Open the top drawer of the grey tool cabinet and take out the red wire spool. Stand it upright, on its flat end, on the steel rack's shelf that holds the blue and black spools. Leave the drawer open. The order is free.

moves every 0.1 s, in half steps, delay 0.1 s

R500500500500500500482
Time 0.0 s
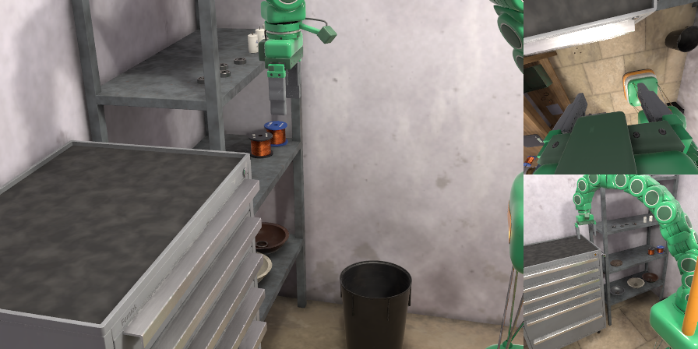C524 R502609577499600500531500595094e568530592

R499508496506496502500
R495520488515490505500
R489532480522486509500
R487538475526482512500
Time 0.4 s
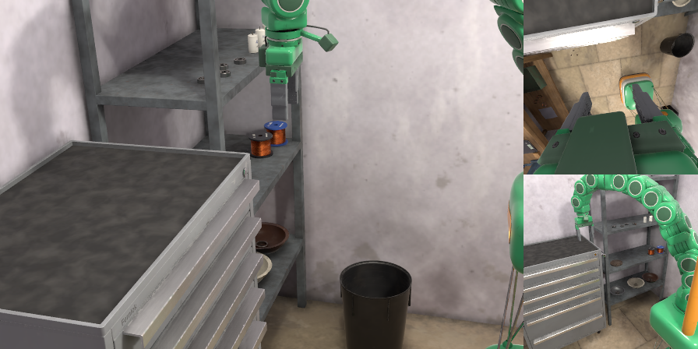C524 R501613575496599509525492596076e568532585

R487540473529480513500
R487542473532478512500
R485542473530478511500
R485542473530480511500
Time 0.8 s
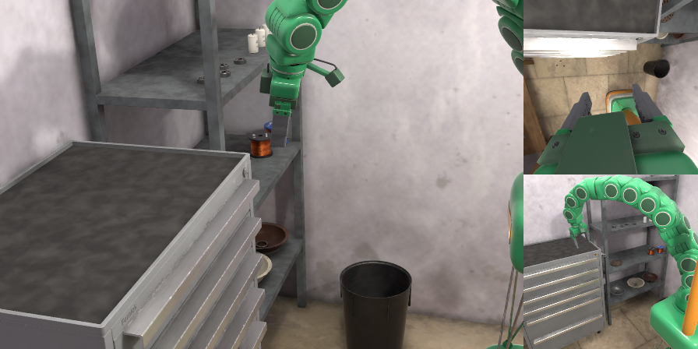C524 R498622569485594530511472595076e571539568

R485542473529480513500
R486542471529480513500
R486540471530480511500
R484540470530478511500
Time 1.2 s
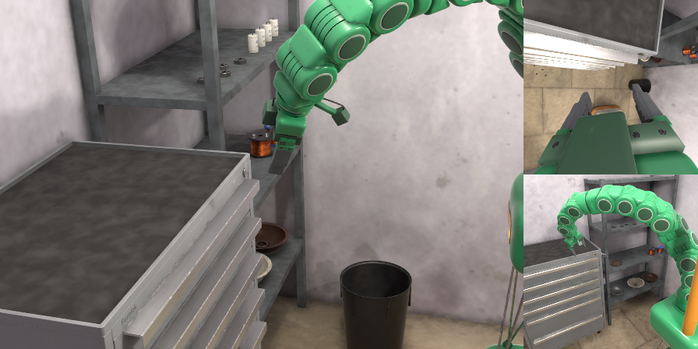C524 R495631563471583547501451587076e574550551

R485540468530478511500
R486538471529480513500
R486538471529480513500
R486538469530480511500
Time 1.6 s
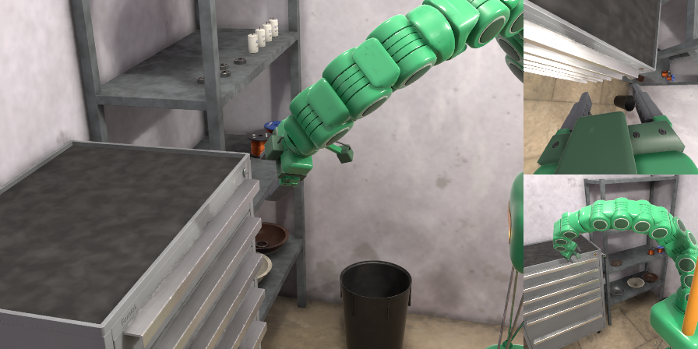C524 R491641556454566560493431572076e579565538

R485538466530478511500
R485538466530478511500
R485540468530478511500e515576463
R485538466529480513500e509570463
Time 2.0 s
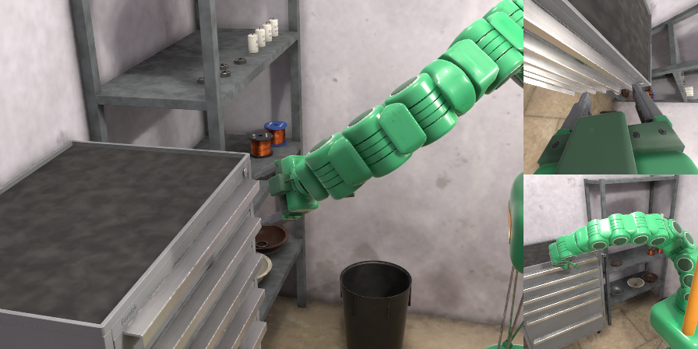C524 R488649549440547564490415553076e582581529

R485536466529480513500e507566464
R486536464530478511500e504566466
R485536466530478511500e501566469
R480534469530480511500e495568475
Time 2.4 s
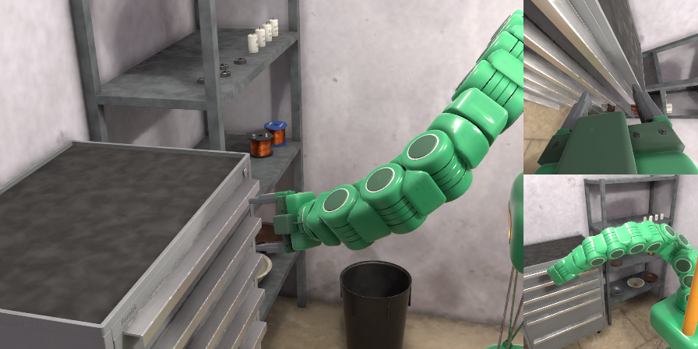C524 R485656542428529563491406534076e583596522

R470534476530480511500e483570488
R458526485528480511500e475566501
R444520498526482510500e461562518
R433514509524482511500e448554526
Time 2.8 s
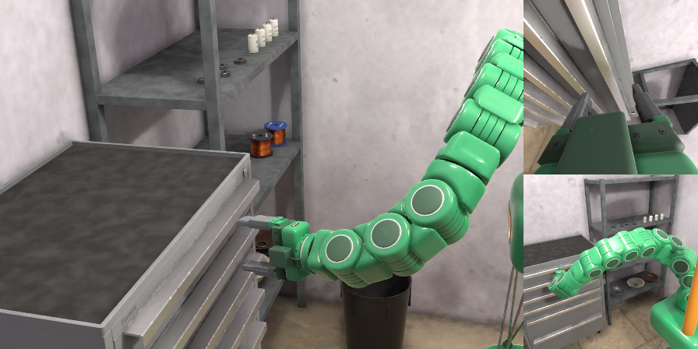C524 R474662539417509555496401510076e577610522

R435508516520486508500e448540526
R447506515515490505500
R467500511509494505500
R488498507
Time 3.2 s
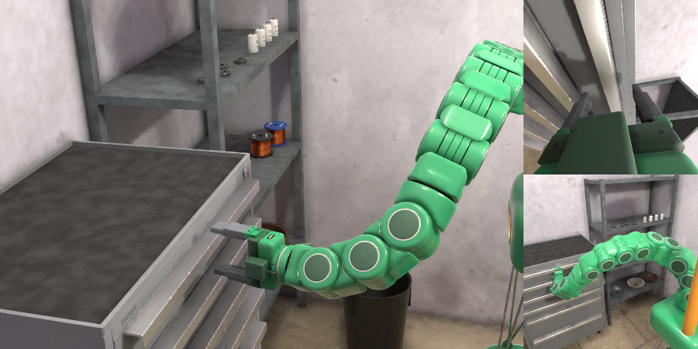C524 R465664541414500550500400500076e568617527

R497498503
hold
hold
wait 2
R501500502
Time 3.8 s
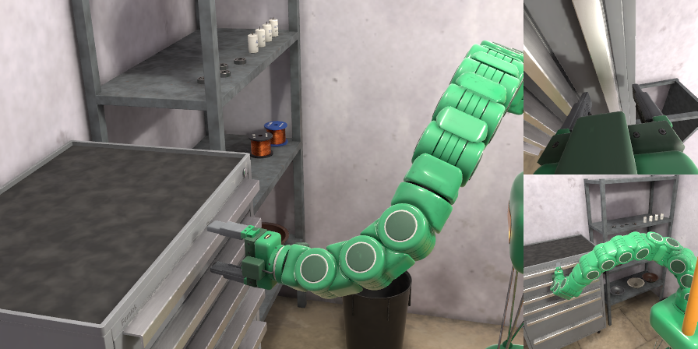C524 R465664541414500550500400500076e568617528

hold
hold
R500498500500500500460
R489498503500500500460
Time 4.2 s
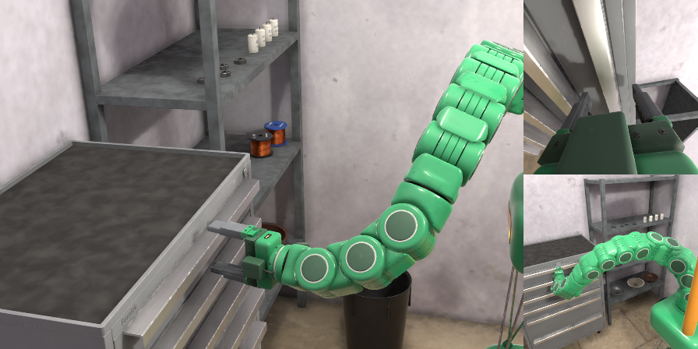C524 R465663542414500550500400500074e568617528

R472500508500500500460
R472500510500500500460
R488500505500500500460
R498500499500498500469
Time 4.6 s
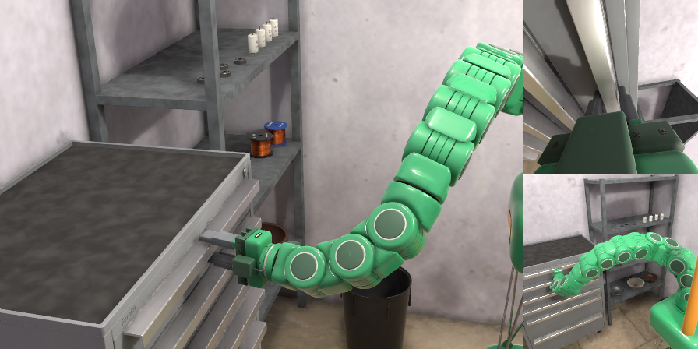C524 R461664543414500551500400500024e564618530

hold
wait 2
R512498495
R528498490
R558498480
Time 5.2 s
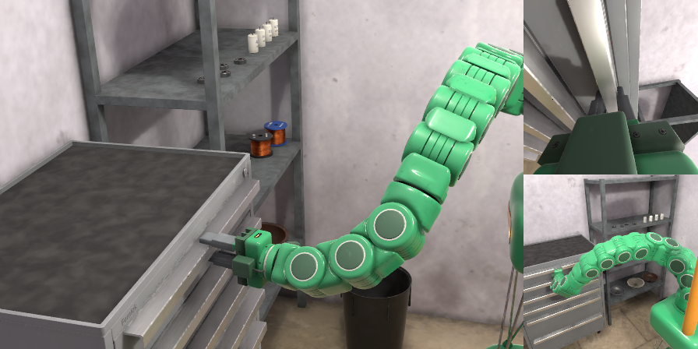C524 R462664543413500550500400500024e566618529

R588498470
R605498465
R605498465500502500500
R605498465
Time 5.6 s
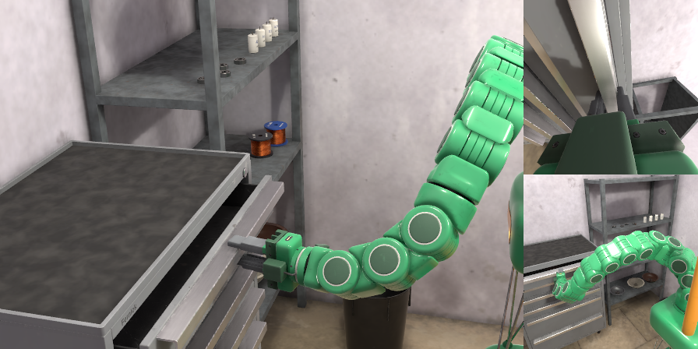C524 R479664537413500549500400500024e585615520

R605498465
R605498465500500500500
R607498465
R607498465
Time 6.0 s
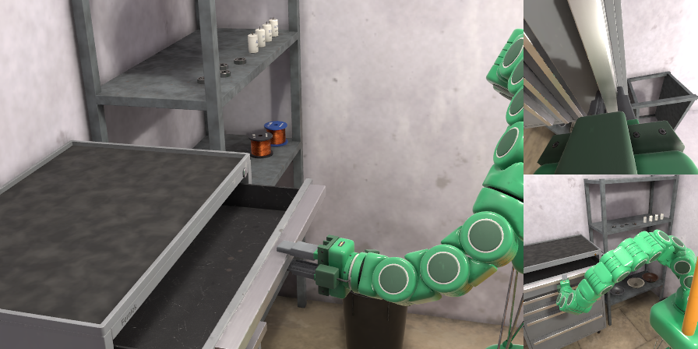C524 R504664529413500549500400500024e608615511

R607498465500500500500
R606498467
R606496467
R601496470
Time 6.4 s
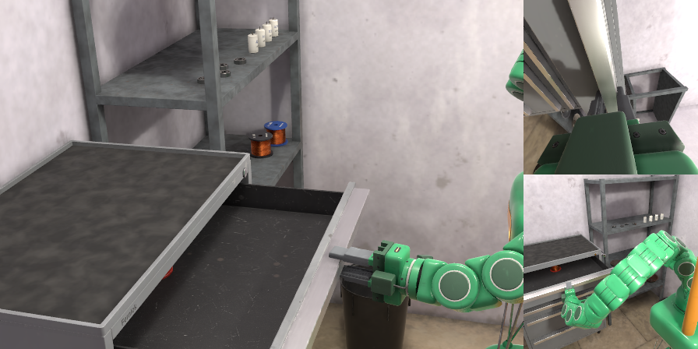C524 R527664522413500549500400500024e630615505

R594496472
R577496479
R557496486
R531496495
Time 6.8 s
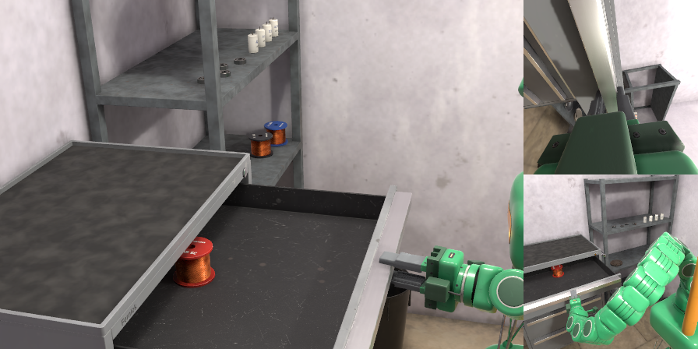C524 R543664516413500549500400500024e645614502

R513496500
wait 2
R503496503
R513496500
R522496496
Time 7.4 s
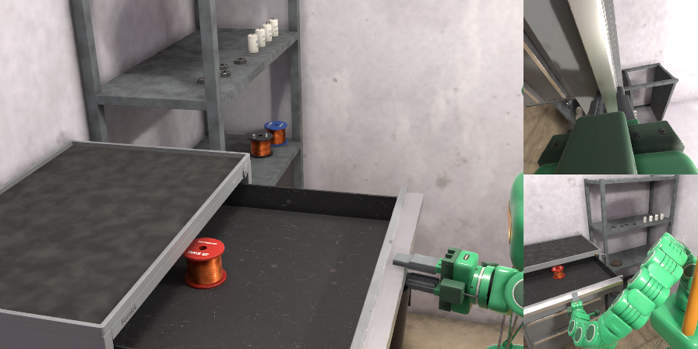C524 R545664516413500549500400500024e647615502

R526496495
R522496496
hold
hold
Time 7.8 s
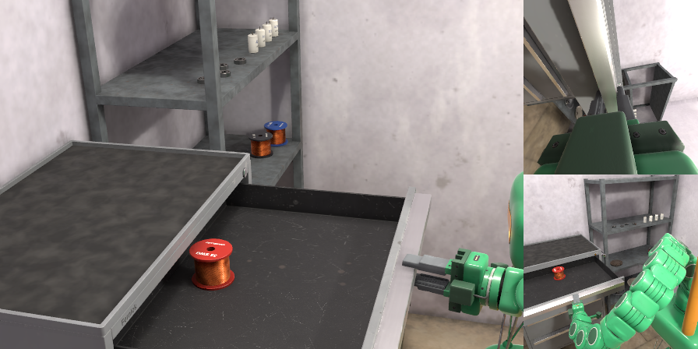C524 R549664514413500549500400500024e650614502

hold
hold
Re497490489
Re493484483
Re493484483
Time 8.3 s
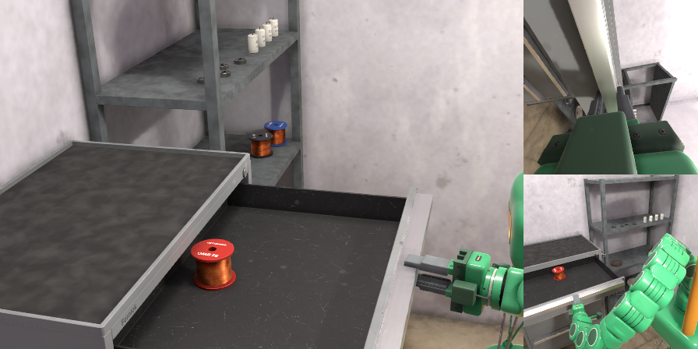C524 R549664514413500549500400500024e649613500

Re492484485
Re490484484
Re489484486
Re487484488
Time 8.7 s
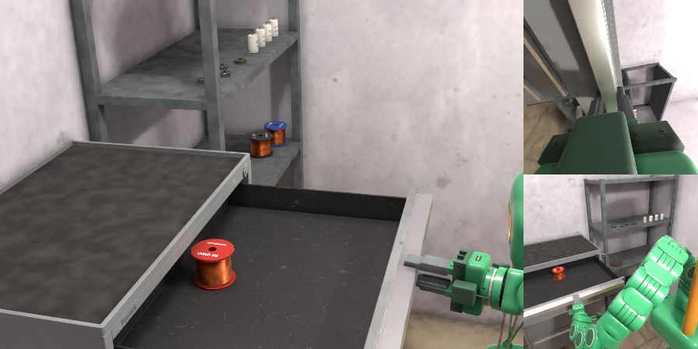C524 R549664514413500549500400500024e647611497

Re487484488
Re485484487
hold
Re484486491
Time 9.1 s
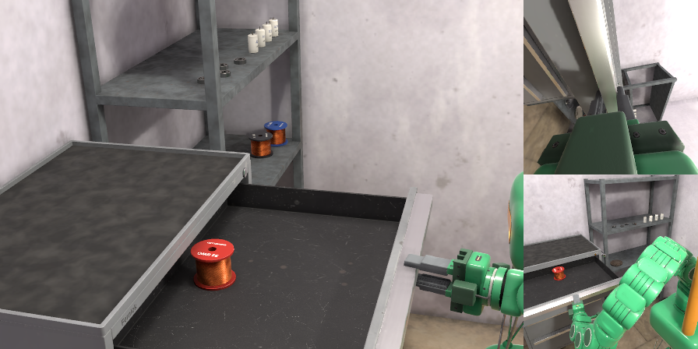C524 R549664514413500549500400500024e645608495

Re480482490
Re480484490
R501494502e481486492
R501496502500502500540e485488495
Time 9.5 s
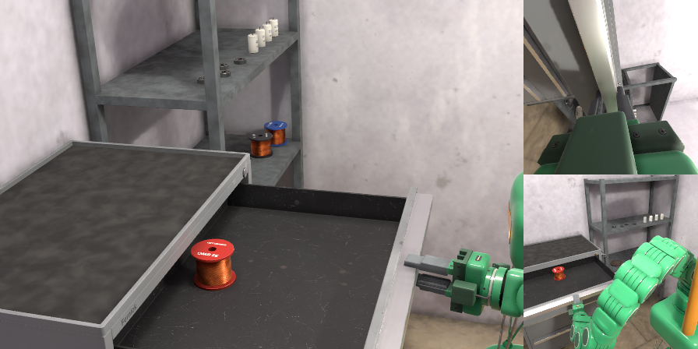C524 R549664514413500549500400500024e641606493

R504496501500502500540e492492498
R515494498500502500540e509494498
R536494490500500500540e529492494
R546478487494502500539e536472498
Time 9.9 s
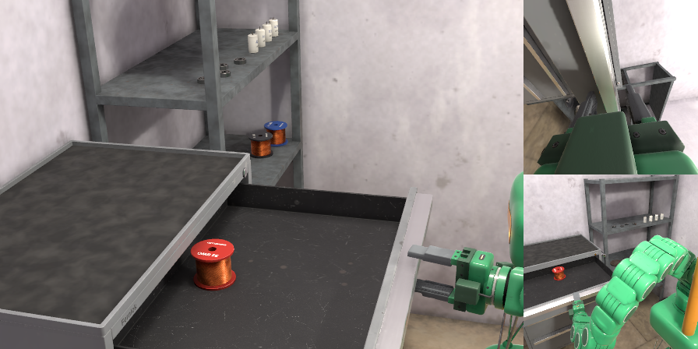C524 R555663513413500549500400501076e643604492

R534446490482508499500
R516420494471512500500
R504410501466512500500
R489418507466512500500
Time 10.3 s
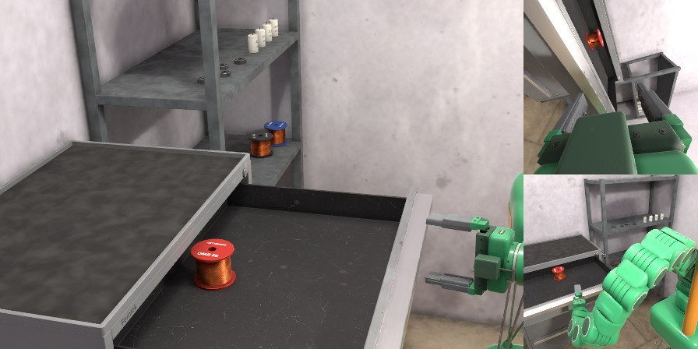C524 R558646512417512554500402522094e647586497

R471432512466512500500
R449454518465512500500
R428474524465512500500e421444539
R414492528465512498500
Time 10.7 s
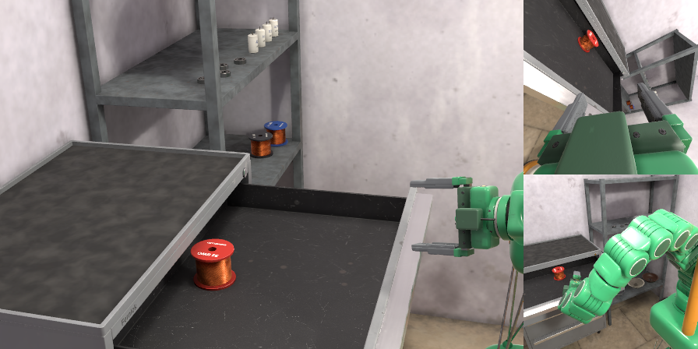C524 R545638517422528557502411546094e635569506

R410498529465512498500
R408498529465512500500
R408500529465510500500
R408504529465510500500
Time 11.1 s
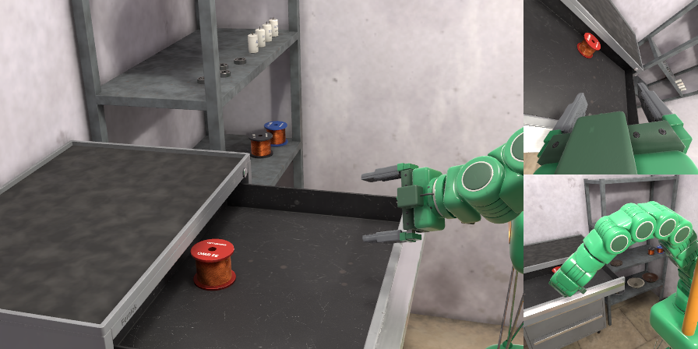C524 R526638523428543555507426567094e616563514

R410508529466512500500e410480550
R413514526465510500500
R416518523465510500500
R418518523465510500500
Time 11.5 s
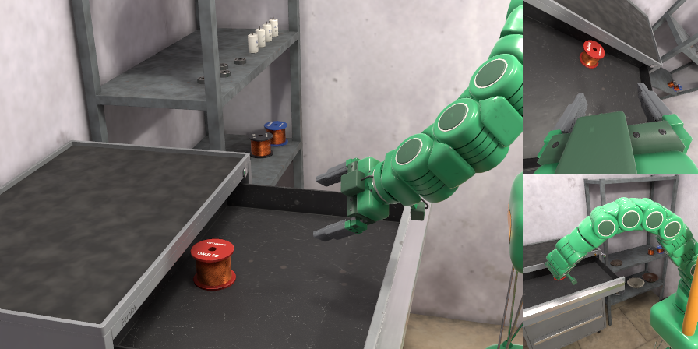C524 R509640528433555549513443581094e597559524

R420526522465510500500
R422530523465510500500
R423532521465510500500
R423532521463512499500
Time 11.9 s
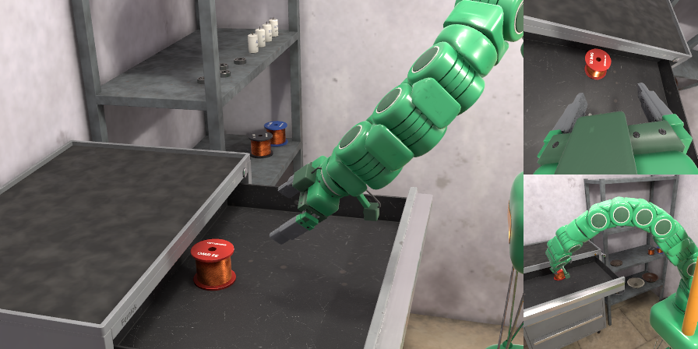C524 R490647533438569538522469593094e580560535

R425532519465512500500
R425532519466510500500
R430530517468508501500
R441524516470508501500
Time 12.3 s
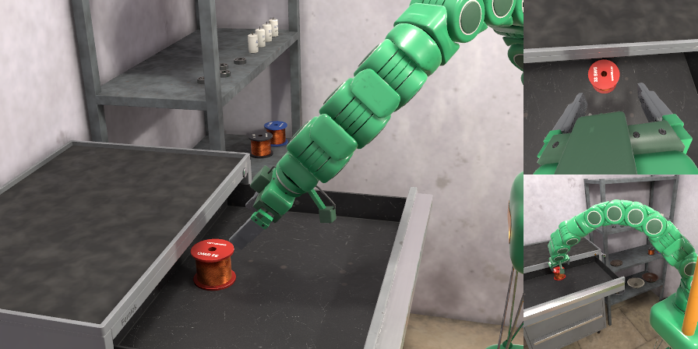C524 R477652537441576527529489595094e565563546

R458518508479504502500
R475512507487502500500
R489508501
hold
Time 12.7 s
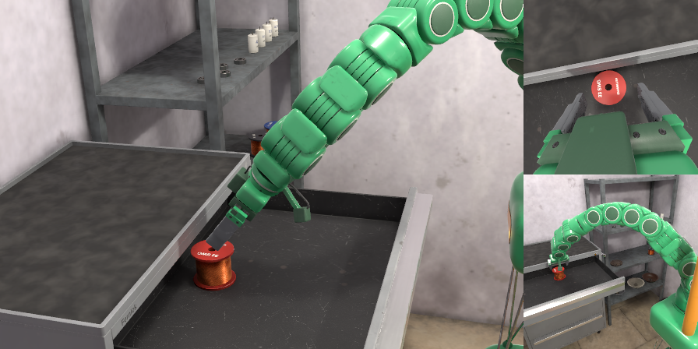C524 R470655538441579520532500595094e559565551

hold
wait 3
R501500498
hold
hold
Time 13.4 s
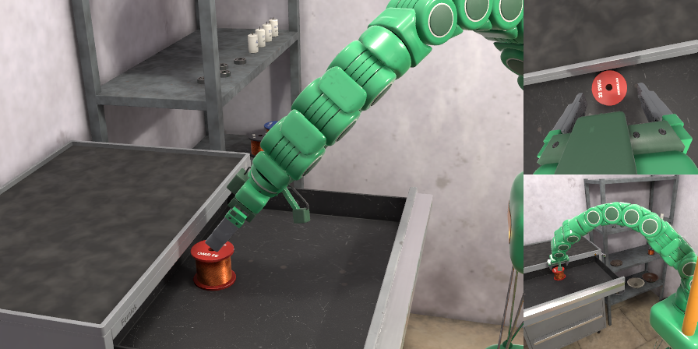C524 R470655538441579520531500595094e559565551

hold
R487526502
R471550506
R462560509
R462550509
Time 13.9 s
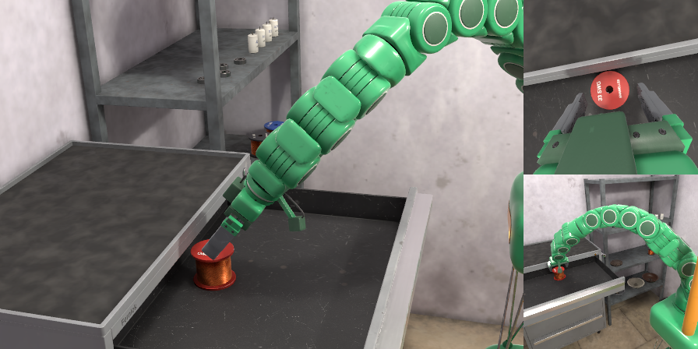C524 R466662539442579520531499595094e554572550

R467540511
R476530510
R488516505
R496504501
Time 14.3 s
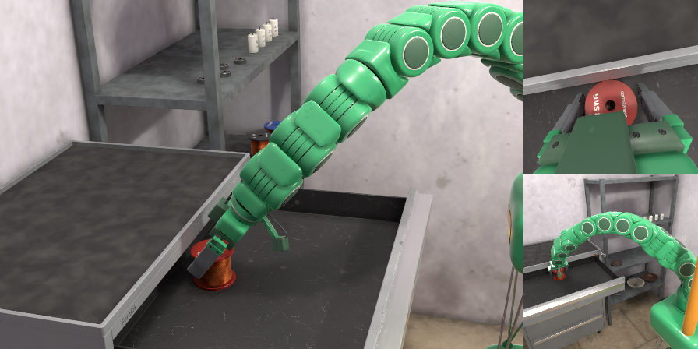C524 R460671541442579520531499595094e549579550

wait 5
R500498500
hold
hold
hold
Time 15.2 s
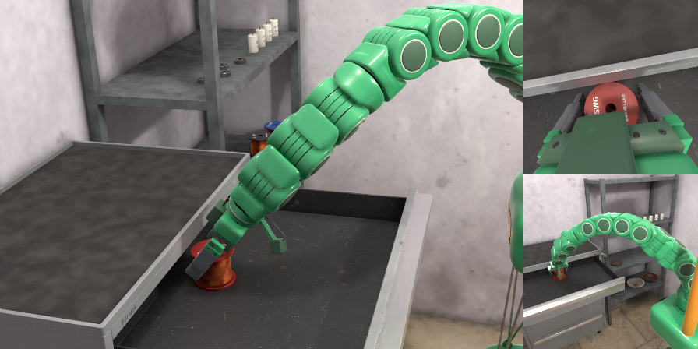C524 R460671541441579520531500595094e549579551

R500498500500500500469
hold
hold
hold
R511494497
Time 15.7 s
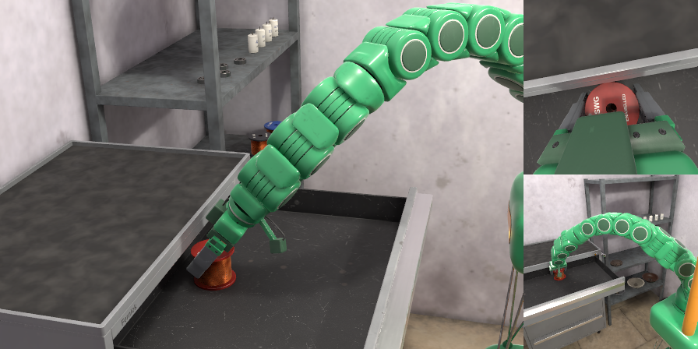C524 R460670540441579520531500595080e549579551

R531482493
R545456495e536454511
R547424504
R547406516499502498500
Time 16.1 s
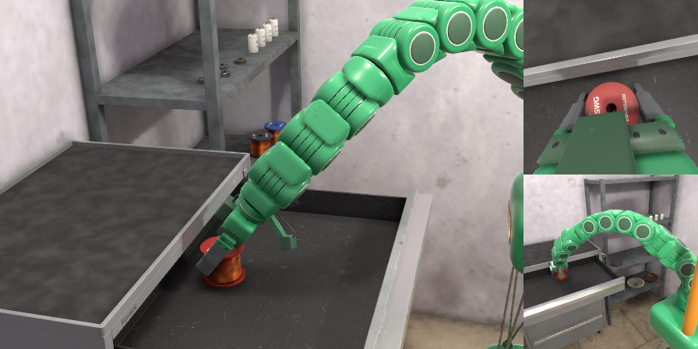C524 R468663540441579519531500595080e556570552

R545394532
R543408551500502500500
R543426573499504502500
R543456594
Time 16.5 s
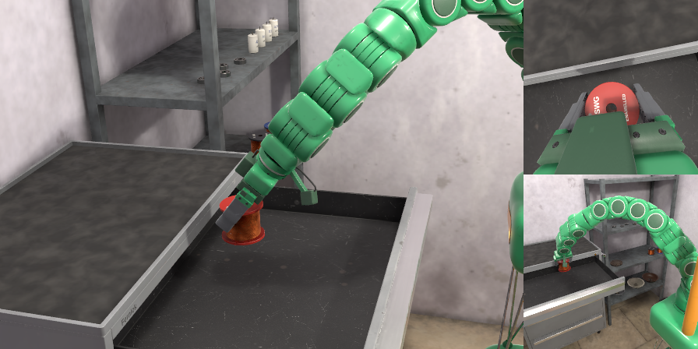C524 R478645551442579520533500595080e566554563

R540472604500504500500e530460582
R540490610
R540490610500504500500
R542496611
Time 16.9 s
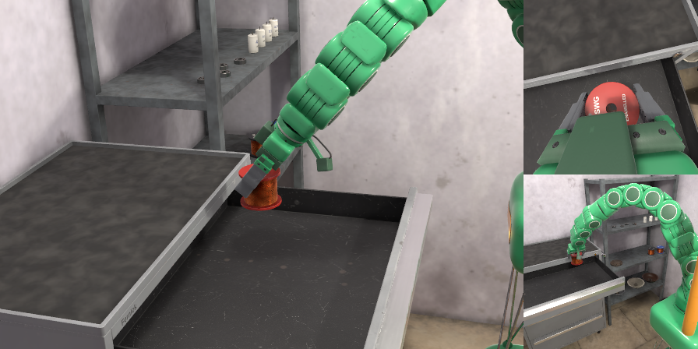C524 R486643573442579521535500594080e573546579

R538492610500504500500
R540494610501504498500e529480571
R538494610501504498500e526482573
R540496610500504500500e527486569
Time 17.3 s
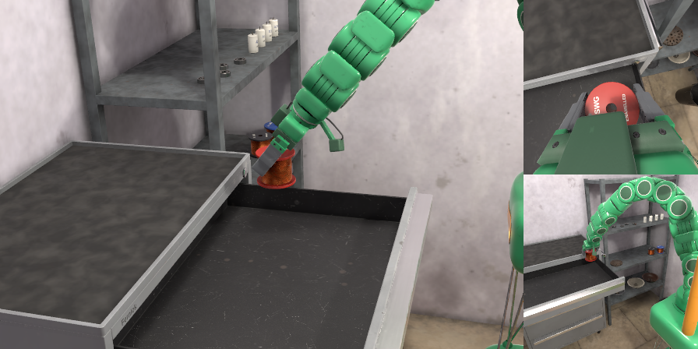C524 R493643594443579522537500593080e579542594

R535496611500504500500e527488562
R534504610501504498500e519494560
R532510610500504500500e514500557
R527514611500504500500e508504550
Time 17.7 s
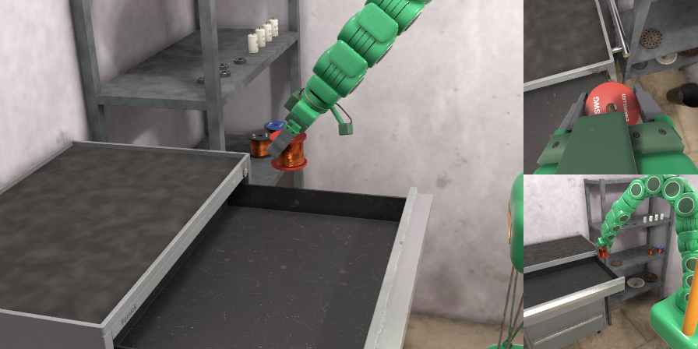C524 R501644617443579524539500592080e584541606

R523518611500504500500e501510546
R520524608502504501500e491518537
R516530607500504500500
R510536605501504498500
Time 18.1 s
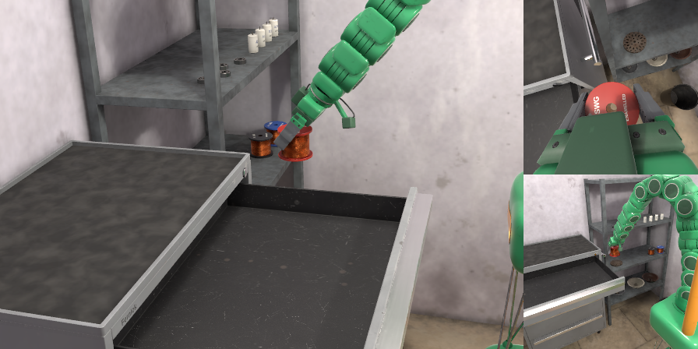C524 R505651644444579525542500591080e582545613

R506542604
R501548601500504500500
R497552599500504500500
R492554596500504500500
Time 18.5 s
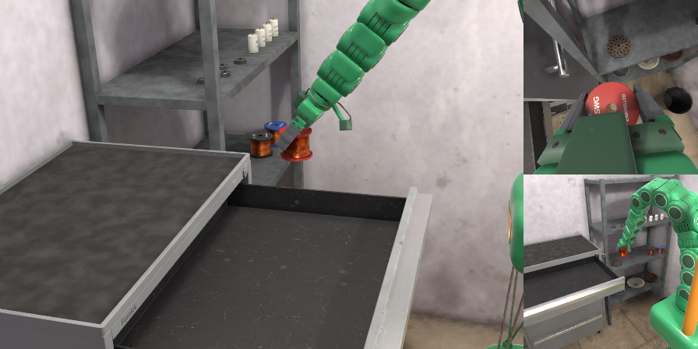C524 R505660664445579527544500590080e572557617

R491558593e452574540
R489562593500504500500e456576549
R487560590e461568566
R485556592502504501500e468560578
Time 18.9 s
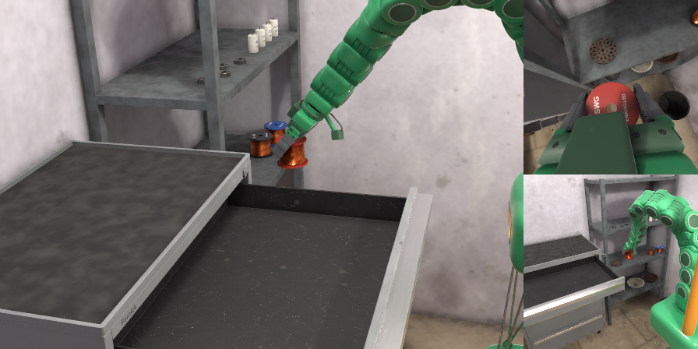C524 R502674684445579528546500589080e563573629

R489560591502504501500e472560586
R487558590500504500500e479556592
R487558592500504500500e483556599
R486556590e488554601
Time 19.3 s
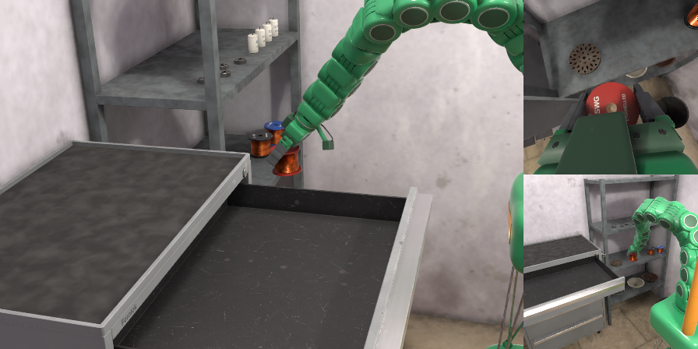C524 R499690707447579530548500587080e558586649

R485552583501504502500e493548598
R489544570e497542585
R491528550
R498514529500502500500
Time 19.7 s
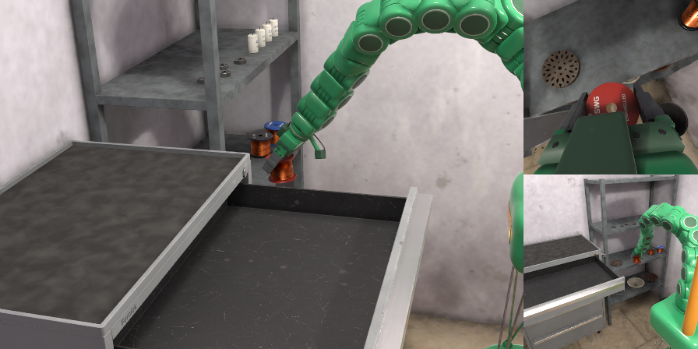C524 R496700721446579531550500587080e557595667

R498500512
hold
hold
hold
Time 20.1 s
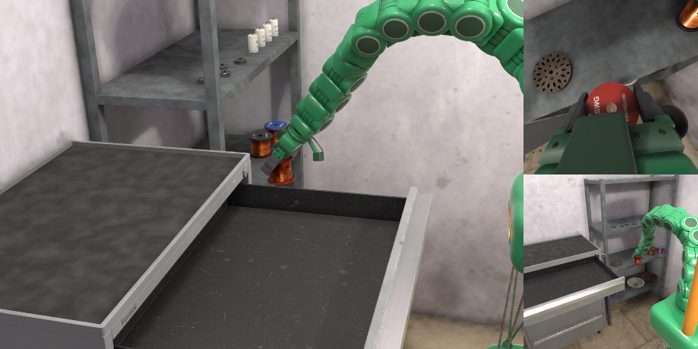C524 R496701724447579531550500586080e557596669

R469498514501500502500
R436502531503500505500
R419504538502500507500
R419504540504500507500
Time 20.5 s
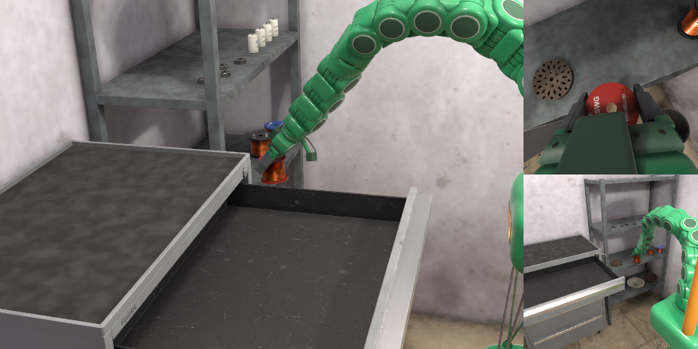C524 R485702729445577532550500586080e553599678

R431502534
R458500523503502503500
R472502517503502503500
R476502511
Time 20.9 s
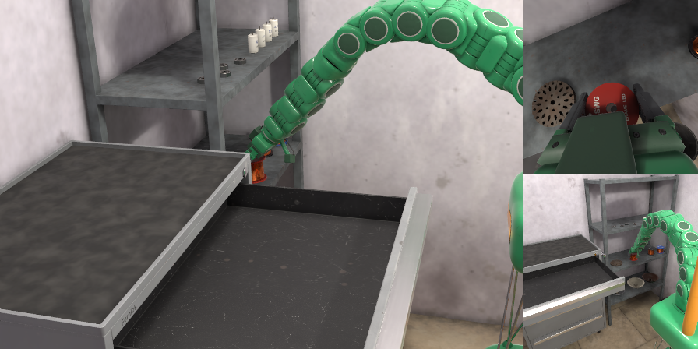C524 R475704735443575534551500586080e549604686

R478500510
R481504509499500502500
R479504508
R480510511502500501500
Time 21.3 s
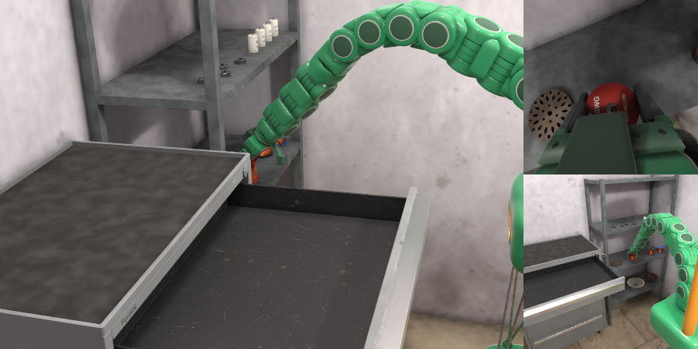C524 R469706737441573535551500586080e547607689

R481528509
R486536504
R494528500498500499500
R499514498
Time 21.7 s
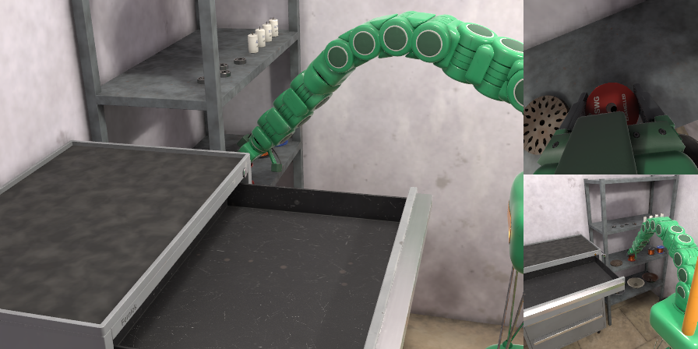C524 R466712739441572535551500586080e545615690

hold
hold
hold
R500496500500500500500
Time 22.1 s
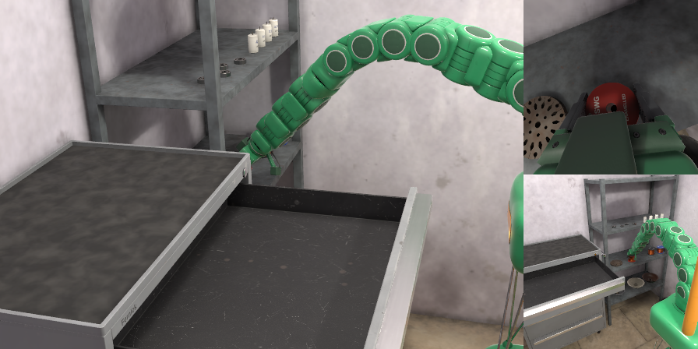C524 R466713739441573535551499586080e544615690

hold
hold
hold
R502496499500500500514
R500500500
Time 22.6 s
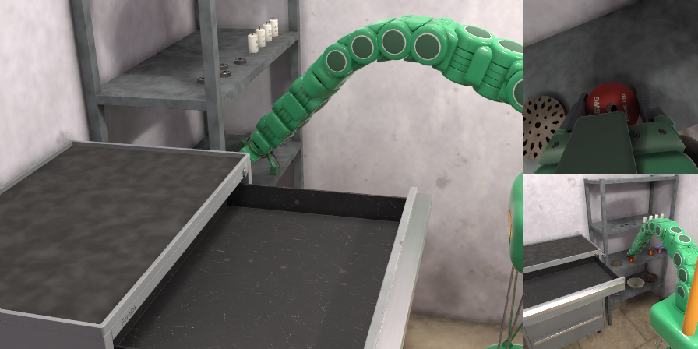C524 R466712739441572536551499586086e544615689

hold
hold
hold
R506496495498500499500
R513490491
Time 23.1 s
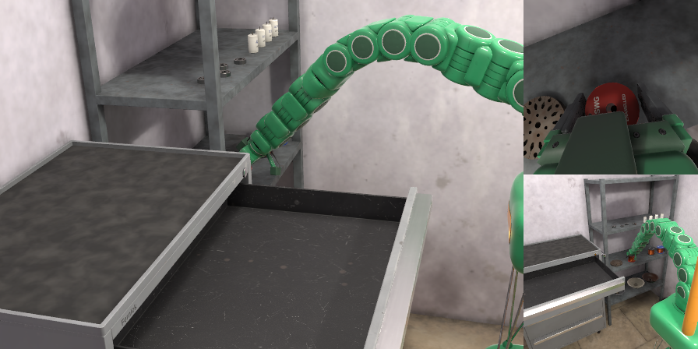C524 R466712739441573535551499586094e544615690

R516484488498500501500
R519484487e516482488
R521486487e516486482
R534486477e522482469
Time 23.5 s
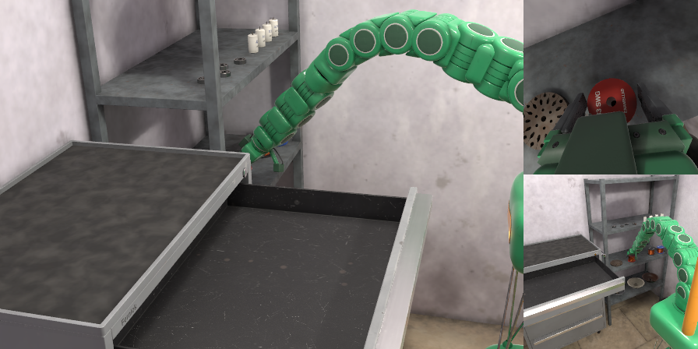C524 R468709737441573534551501586094e547611689

R552482468e526472454
R562478460e522462440
R578476448e517452415
R597476433496496499500e504430405
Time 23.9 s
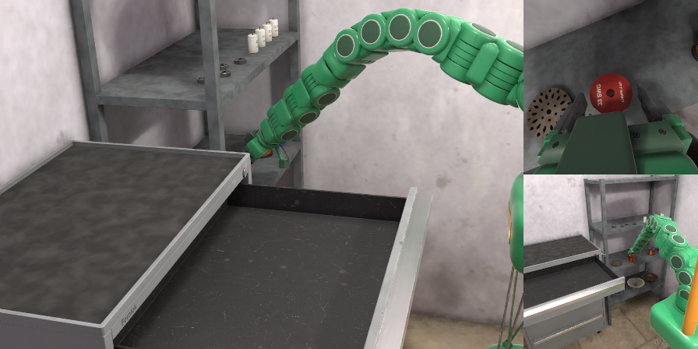C524 R474704735441572537552499585094e556607685

R618486419
R633492411e676480540
R623480412e655458559
R601464415e631446558
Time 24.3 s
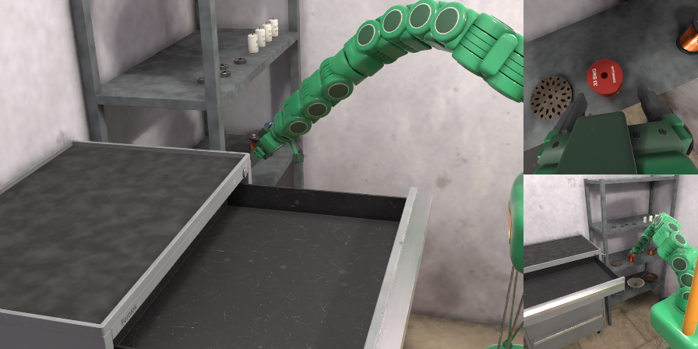C524 R489704728445576535552498585094e570606686

R574450426e598436550
R546446443e559432539
R527450460e522434523
Re497444511
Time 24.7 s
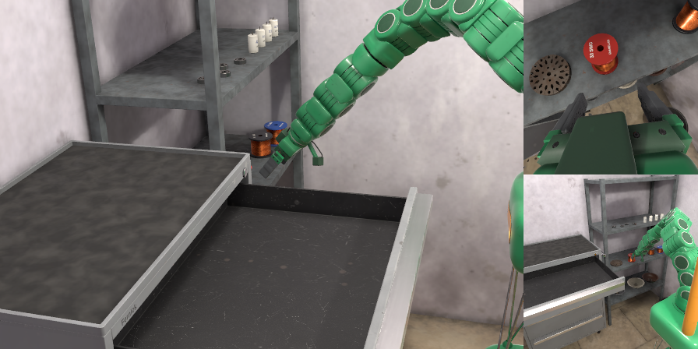C524 R497699721443574535551499586094e579598691

Re479460500
Re473478494
Re485490495
Re496496499
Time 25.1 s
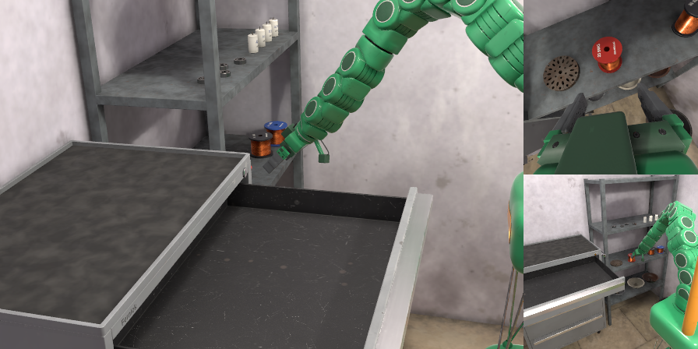C524 R498698719441573534550500586094e575592690

Re500500500
Re500500500
Re500500500
Re500500500
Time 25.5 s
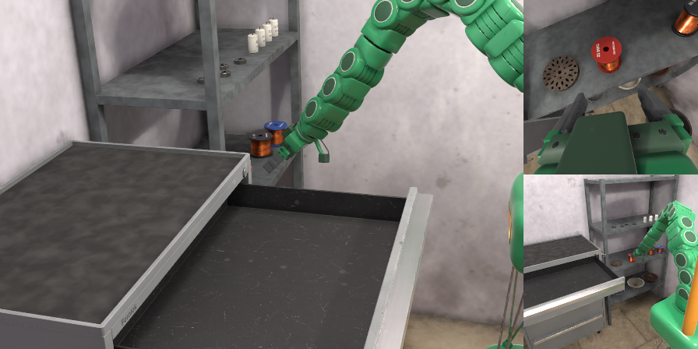C524 R498697719441573534550501586094e575592691

Re500500500
R501500502e500500500
R501498504e499500502
Re500500500
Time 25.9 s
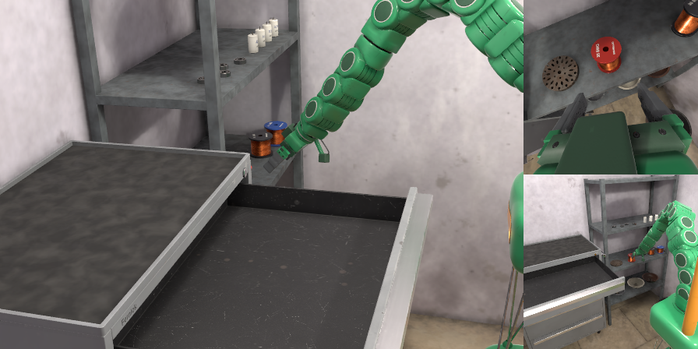C524 R498697720441573534550500586094e575592691

Re500500500
Re498500499
Re498500499
Re500500500
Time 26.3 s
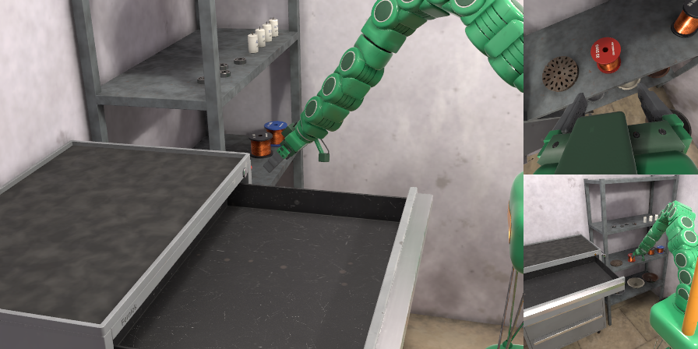C524 R498697720441573534550500586094e575592691

Re500500500
hold
hold
hold
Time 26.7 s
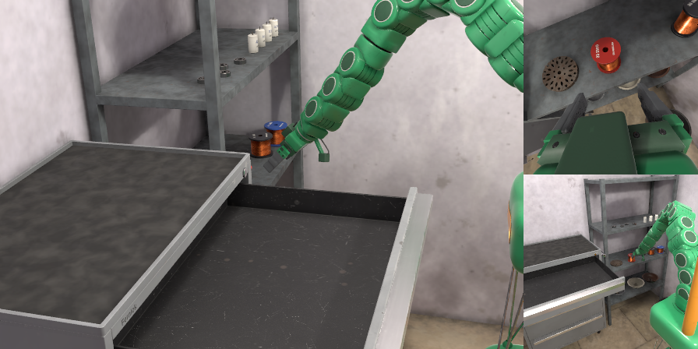C524 R498697720441573534550500586094e575592691

R500500500
hold
hold
hold
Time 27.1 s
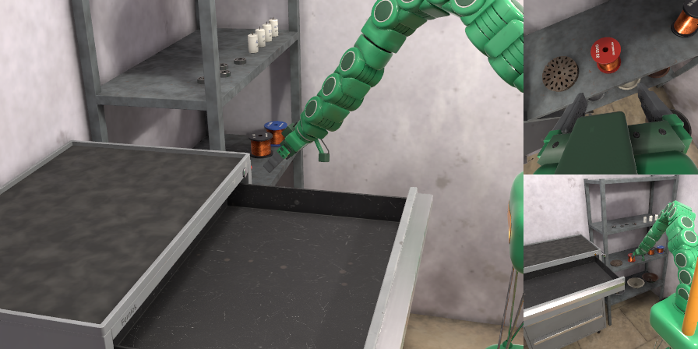C524 R498697720441573534550501586094e575592691

done
